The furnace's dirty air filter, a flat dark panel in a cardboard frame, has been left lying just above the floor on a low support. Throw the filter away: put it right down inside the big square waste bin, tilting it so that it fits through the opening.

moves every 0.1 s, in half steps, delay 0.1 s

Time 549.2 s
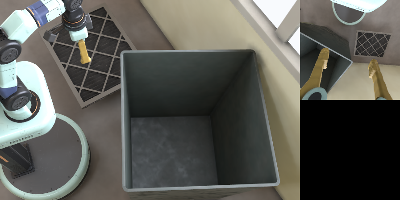C567 R462736396500600500463500593100e424685364

hold
R500502500
R500508500e500508500
R500514500e500516500
R500520500e500524500
R500528500e500530500
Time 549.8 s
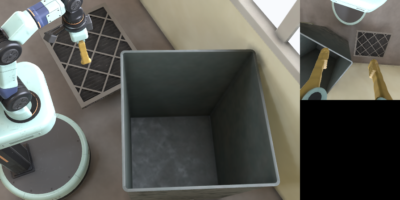C567 R462738396500600500463500593100e424687364

R500536500e500536500
R500542500e500540500
R500548500e500542498
R500554498e498542498
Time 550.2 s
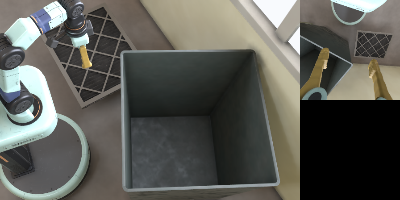C567 R462745396500600500463500593100e424694364

R500548498e500542498
R500542500e500542500
R500540500e500542500
R500542500e500542500
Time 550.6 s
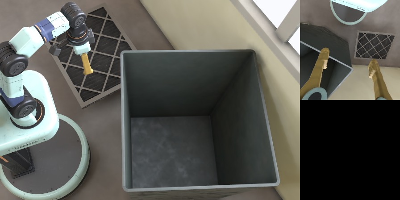C567 R462756396500600500463500593100e424703364

R500542500e500542500
R500540500e500542500
R500542500e500542500
R500542500e500542500
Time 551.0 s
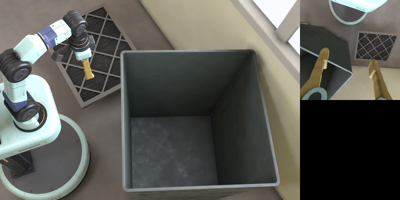C567 R462765396500600500463500593100e424712364

R500540500e500542500
R500542500e500542500
R500542500e500542500
R500540500e500542500
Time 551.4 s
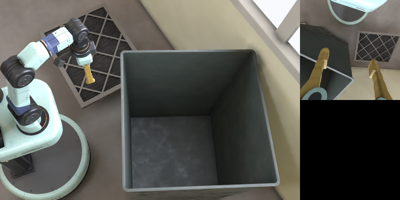C567 R462774396500600500463500593100e424721364

R500538500e500542500
R500542500e500542500
R502544500e500542500
R502542498e500542500
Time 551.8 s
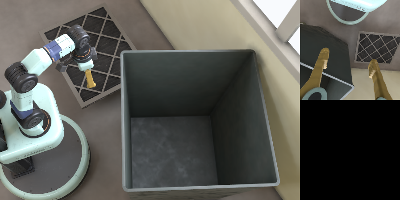C567 R462783396500600500463500593100e424729364

R500540498e500542500
R500542500e500542500
R500542500e500542500
R500542500e500542500
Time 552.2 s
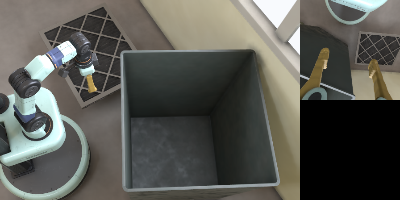C567 R462792396500600500463500593100e424738364

R500540500e500542500
R500540500e500542500
R500542500e500542500
R500542500e500542500
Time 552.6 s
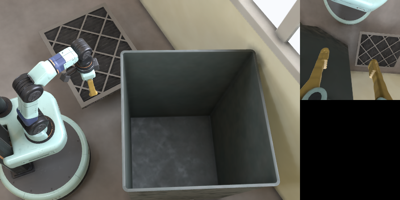C567 R462800396500600500463500593100e424747364

R500540500e500542500
R500542500e500542500
R500542500e500542500
R500542500e500542500
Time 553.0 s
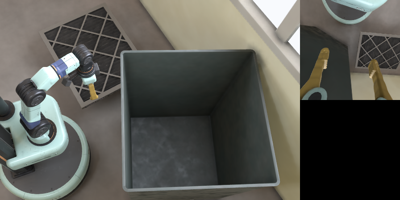C567 R462809396500600500463500593100e424756364

R500540500e500542500
R500540500e500542500
R500540500e500542500
R500538500e500542500
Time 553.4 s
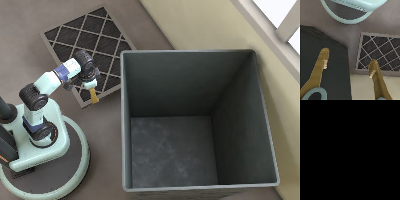C567 R462818396500600500463500593100e424765364

R500532500e500542500
R500524500e500534500
R500516500e500520500
R500510500e500508500
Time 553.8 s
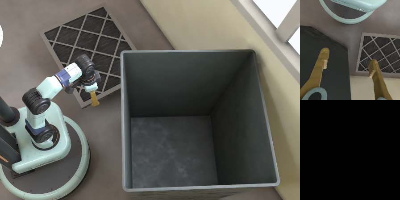C567 R462825396500600500463500593100e424774364

hold
hold
hold
R500508502505500503465
R501518506512502506500
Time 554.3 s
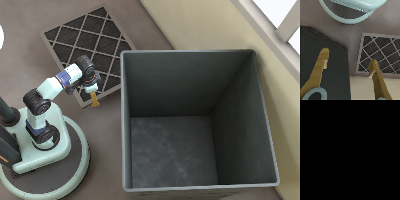C567 R462826396500600500463500593100e424775364

R505530511520502508500
R504538516527502510500
R504544519531502511500
R503548522533504511500
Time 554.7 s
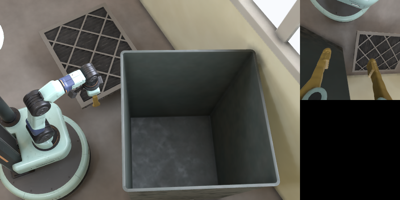C567 R463832399494599513464485592081e424774362

R501552520535504510500
R499552521536504512500
R499552521536506512500
R499552521536508512500
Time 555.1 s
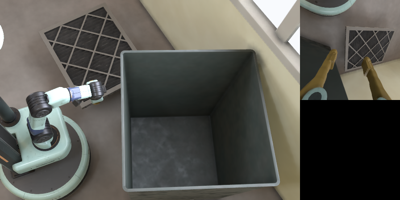C567 R463843403485591538469459586065e427775361

R497552521535508510500
R497552521535508510500
R499550521535508510500
R499550523535508510500
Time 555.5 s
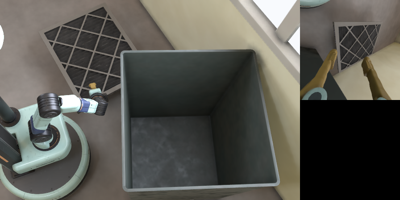C567 R462854408480577561479436574065e435777362

R501550522535508508500
R503550522535510508500
R503552522536510506500
R503554520536512504500
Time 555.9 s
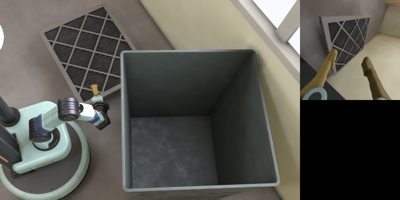C567 R462865413479556580490418556065e451787362

R502556518536512504500
R502558518534510505500
R507560515534510505500
R513560511536510504500
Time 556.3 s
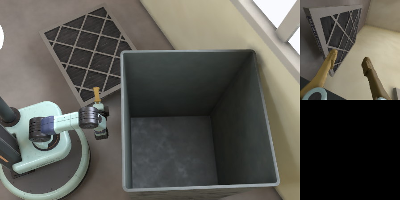C567 R463877417483532593497405532065e466807361

R518556506533508501500
R519550502527506500500
R516540498518502500500
R512530497512500499500
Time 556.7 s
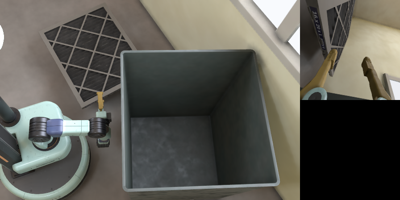C567 R466888419488508599500400508065e470833360

R508518498506500499500
hold
hold
hold
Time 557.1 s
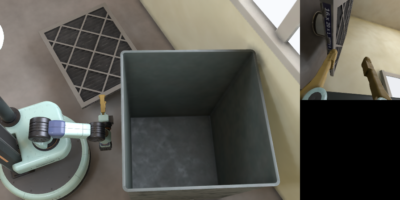C567 R468893418488502599500400502065e469841359

R498516500
R498534502
R496552509
R496560517
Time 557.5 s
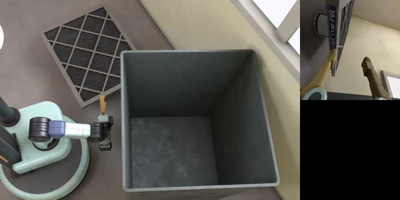C567 R468896419488502599500400502065e468844360

R493552532
R492538545500502500483
R491522551
R493510549
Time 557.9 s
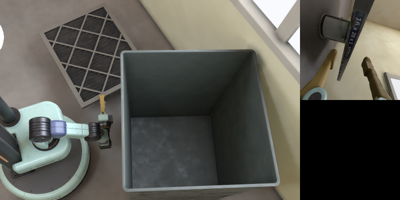C567 R466906425488501599500400501065e462856365

R495504542
R495502534
R498500519
hold
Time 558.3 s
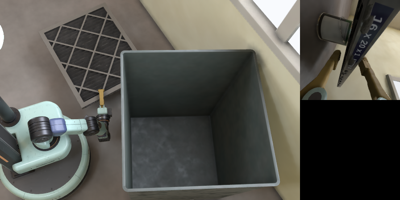C567 R465908434488501599500400501048e459858371

hold
R500500500500500500460
R500500500500500500460
R500500500500500500466
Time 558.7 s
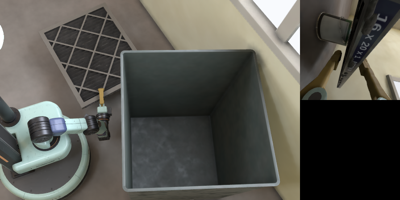C567 R465908435489502599500400502034e459858372

hold
R500496500
R500484500
R500470500
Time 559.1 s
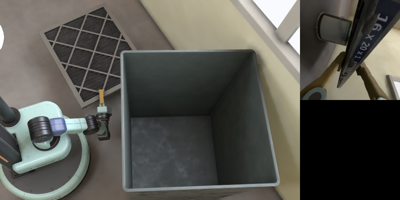C567 R465908435489502599500400502019e459857372

R500456500502500500500
R500446500
R498450500
R498458500
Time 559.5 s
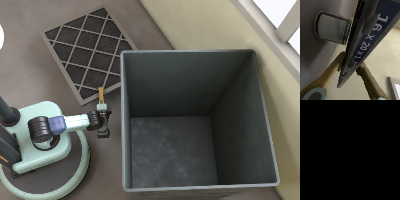C567 R465901435489507599498400507020e464846374

hold
R500488500
hold
hold
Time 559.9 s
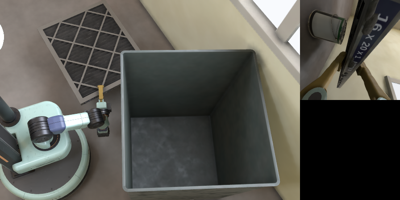C567 R465896435489505599499400505019e466842374

hold
R498490500
R498482500e498498498
R500472500e496488499
R500462498e495480497
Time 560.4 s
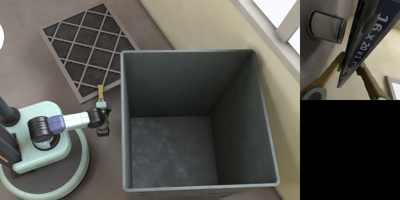C567 R465894435489506599499400505019e466840375

R500454498e498470498
R500446500511500502500e498460498
R500444500e498460500
R498450500513500503500e498468498
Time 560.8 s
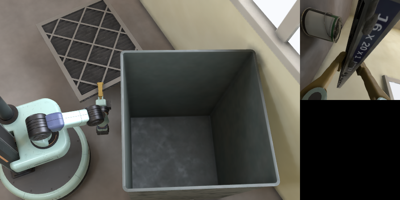C567 R465886435489505599499400505019e466832374

R498462500e498476498
R500472500e496480499
R500472500e498478498
R500476500e498482498
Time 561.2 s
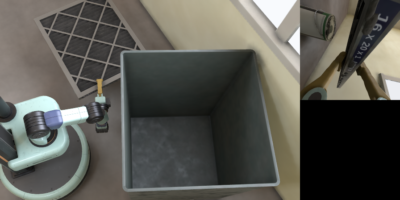C567 R465878435489503599500400503019e466825374

R500480500e496486499
R498478498e495486497
R498472498e496478499
R500470500e498478498
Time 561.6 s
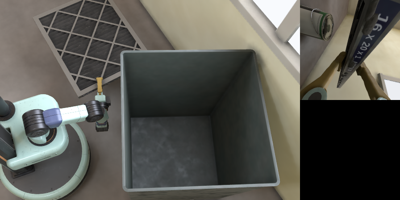C567 R465873435489503599500400503019e466821374

R500476500511500502500e496482499
R500476500e496484499
R500478500e496482499
R500480500e493482497
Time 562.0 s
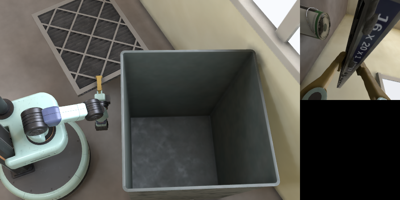C567 R465869435489502599500400502019e466817374

R498472500e496476499
R498472498e498474498
R500476498e498480498
R500480500e493486497
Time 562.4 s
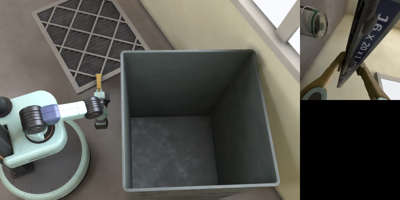C567 R465864435489503599500400503019e466812375

R500468500e496472499
R500470500e498472498
R500476500e498480498
R500482500e496486499
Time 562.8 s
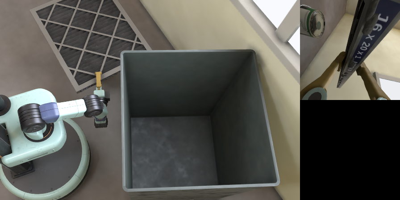C567 R465859435489503599500400503019e466807374

R498482498e496486499
R500482498e496486499
R500478500e498482498
R500482500e496486499
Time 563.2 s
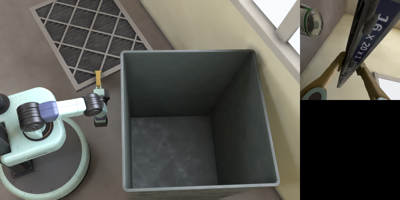C567 R465856435489502599500400502019e466804374

R498482500e496486499
R498482500e496484499
R500482500e498484498
Re493492497
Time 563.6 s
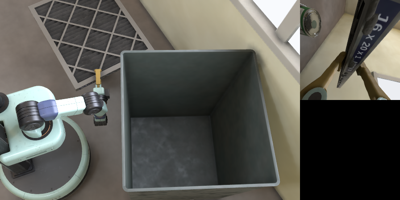C567 R465853435489502599500400502019e466801375

hold
hold
hold
hold
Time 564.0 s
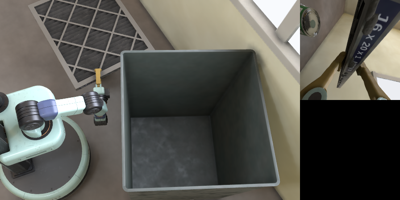C567 R465852435489502599500400502019e466800374

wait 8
R503482503506500501500
R506462509504498501500
R507438515503498503500
R508422519501496504500
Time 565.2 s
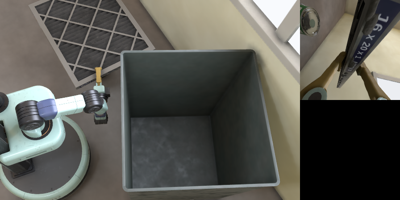C567 R465849436489504599499400504019e466796375

R508404519500496502500
R508394517500496502500
R507388513500498502500
R505386511500500500500
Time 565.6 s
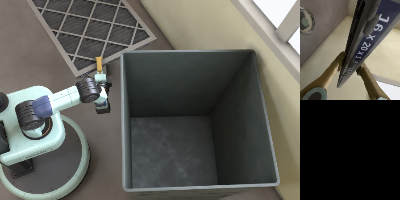C567 R467831440486512598501401512020e464774377

R503386505502500500500
R506388501502502500500
R509388494502504500500
R512388489502508500500
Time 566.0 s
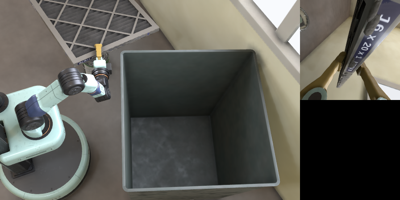C567 R468808441487520597500402520020e453752373

R512388483504512499500
R515390478504514499500
R518394471504516501500
R523396464504518501500
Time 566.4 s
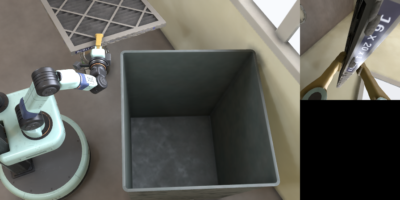C567 R471786437496527596501404527020e436738365

R525398457504522499500
R528402451503522497500
R531406446502524498500
R532410441502528498500
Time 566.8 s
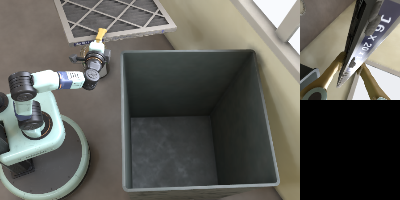C567 R476765428511532594505405532019e422734358

R530414436499532496500
R529418432499532496500
R529424432499532494500
R527428432499534494500
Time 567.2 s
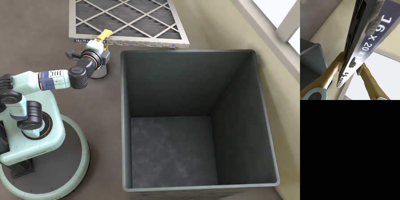C567 R484746412535540585513409538020e413733356

R524432433498534492500
R519434432498534490500
R517436432498532490500
R513440433500532490500
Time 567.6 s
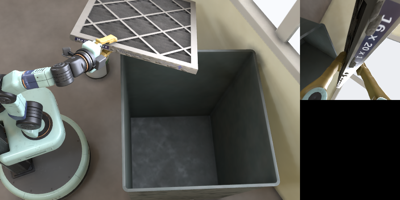C567 R488735399555545571520411541019e411734356

R511444434500534490500
R509444432499534488500
R507448433497532488500
R507452433497532488500
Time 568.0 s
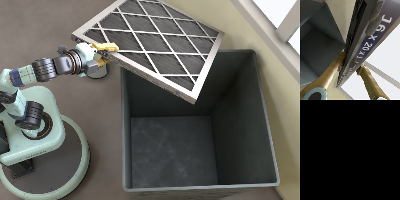C567 R490724384573546551527413540019e412734357

R505456431497534488500
R505460431497534488500
R504466429497532488500
R506474429496532491500
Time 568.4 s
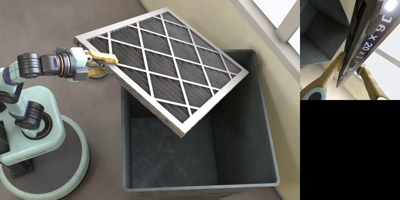C567 R490716369585545527534413537019e415733356

R509484432495530495500
R511492442493524497500
R513498460495514497500
R514500470497510497500
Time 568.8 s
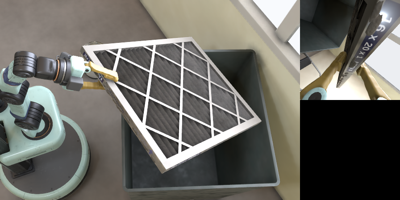C567 R492714355589546505542415533019e419734356

R509498484499506496500
hold
R500490502498500492500
R500490502495498489500
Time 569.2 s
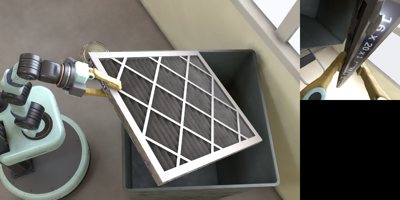C567 R494716351588547499545417532019e420734355

hold
hold
R500492500501502494500
R500490500
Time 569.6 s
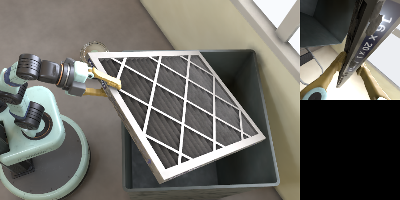C567 R494716351589546499543416534019e417733356

R498490500498500492500
hold
hold
hold
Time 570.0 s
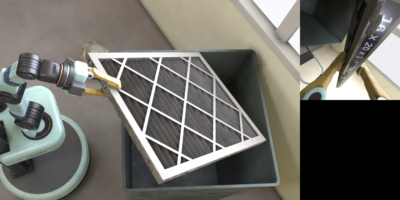C567 R494716351589545498543417535019e416733356

hold
R505488495502504489500
R511488487500510490500
R525510486496510501500
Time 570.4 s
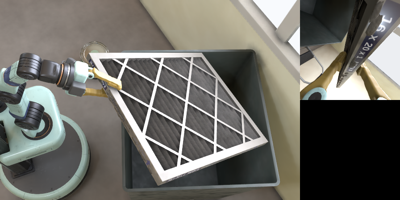C567 R495715350590543496542416533020e416733356

R543540490492506512500
R558564501490500519500
R564572510490496519500
R564578518492492518500
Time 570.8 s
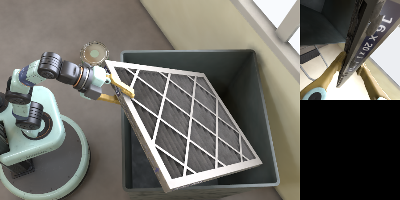C567 R504726349583554487554425537019e422734356

R563580523494490518500
R558582521492492518500
R555584524491492516500
R553586525493492514500
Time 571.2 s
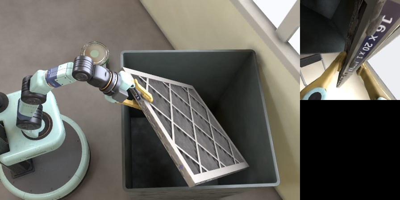C567 R517744353574567488564437545019e432736357

R549588524493492514500
R546590520491492516500
R543592519491494514500
R541592519492492512500
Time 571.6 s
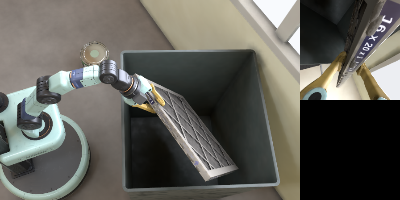C567 R527764358565575487569450552020e441740360

R539594518494492510500
R535596517494492510500
R530598516494492510500
R527600518494492510500
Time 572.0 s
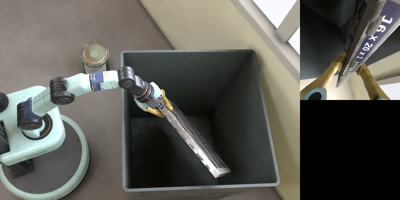C567 R535785362559580486570459558020e450746362

R524600515494492508500
R523598511495492505500
R521598503497494505500
R521592491498498502500
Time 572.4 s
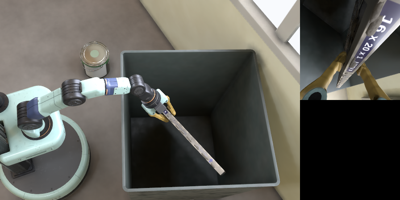C567 R541807366555583486569465564020e457754364

R517580486498498500500
R515566484
R512556483
R509546488499502496500
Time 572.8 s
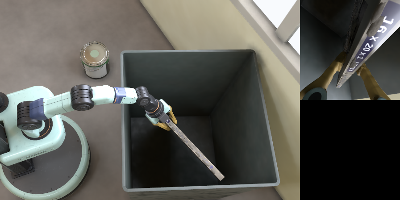C567 R544824363553584486569468565020e463762364

R507538494
R506530499
R504524501
R504512499
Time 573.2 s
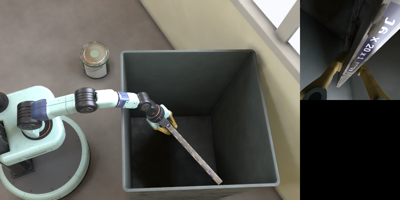C567 R545833362553584485569468564020e466768364

hold
R502500500
hold
R500498500501500494500
hold
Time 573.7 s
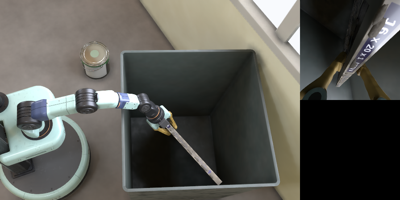C567 R545834362553584486569467564020e466769363

hold
hold
R504498499498500502526
hold
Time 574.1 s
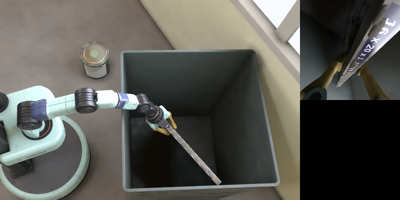C567 R545834362553583486569466564020e466768363

hold
R502498500499500496500
hold
hold
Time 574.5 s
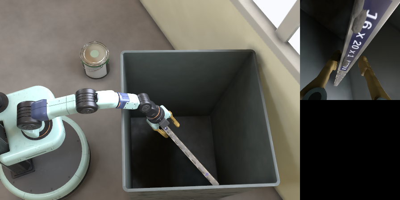C567 R545834362552584486569468564046e466769363

R500500500
R498488498498500502500
R496472499
R491450498498498498500
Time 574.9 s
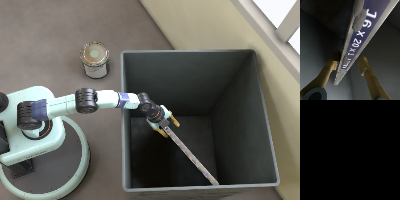C567 R545832362552584485570468564046e466768363

R489436496497498497500
R488420492496498493500
R492410492495498489500
R496400491494496483500
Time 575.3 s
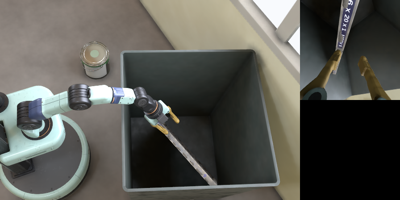C567 R543818361556581484567467566046e462760363

R502396489493494479500
R500392492493492477500
R495394497491490478500
R484406500492490481500
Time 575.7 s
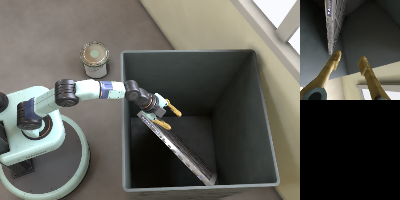C567 R543795359568571484558460571046e453749362

R475420500493492485500
R473440500493496489500
R478460501495498495500
R486480501498498498500
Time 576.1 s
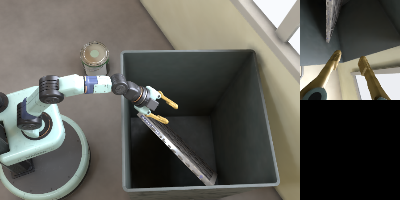C567 R537780359576563484550458576046e443741360

hold
hold
hold
hold
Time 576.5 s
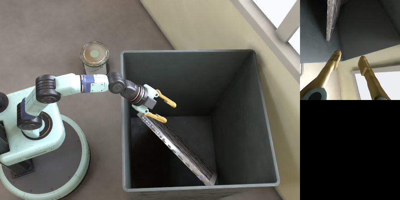C567 R536778359576563484550459576046e441740360

hold
hold
hold
hold
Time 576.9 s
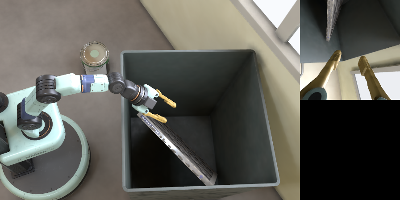C567 R536778359576563484550459576046e441740360

hold
hold
hold
hold
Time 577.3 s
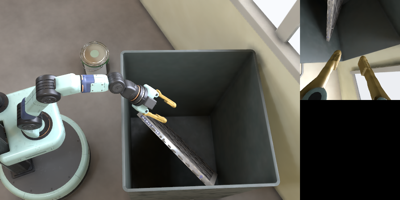C567 R536778359576563484550459576046e441740360

done
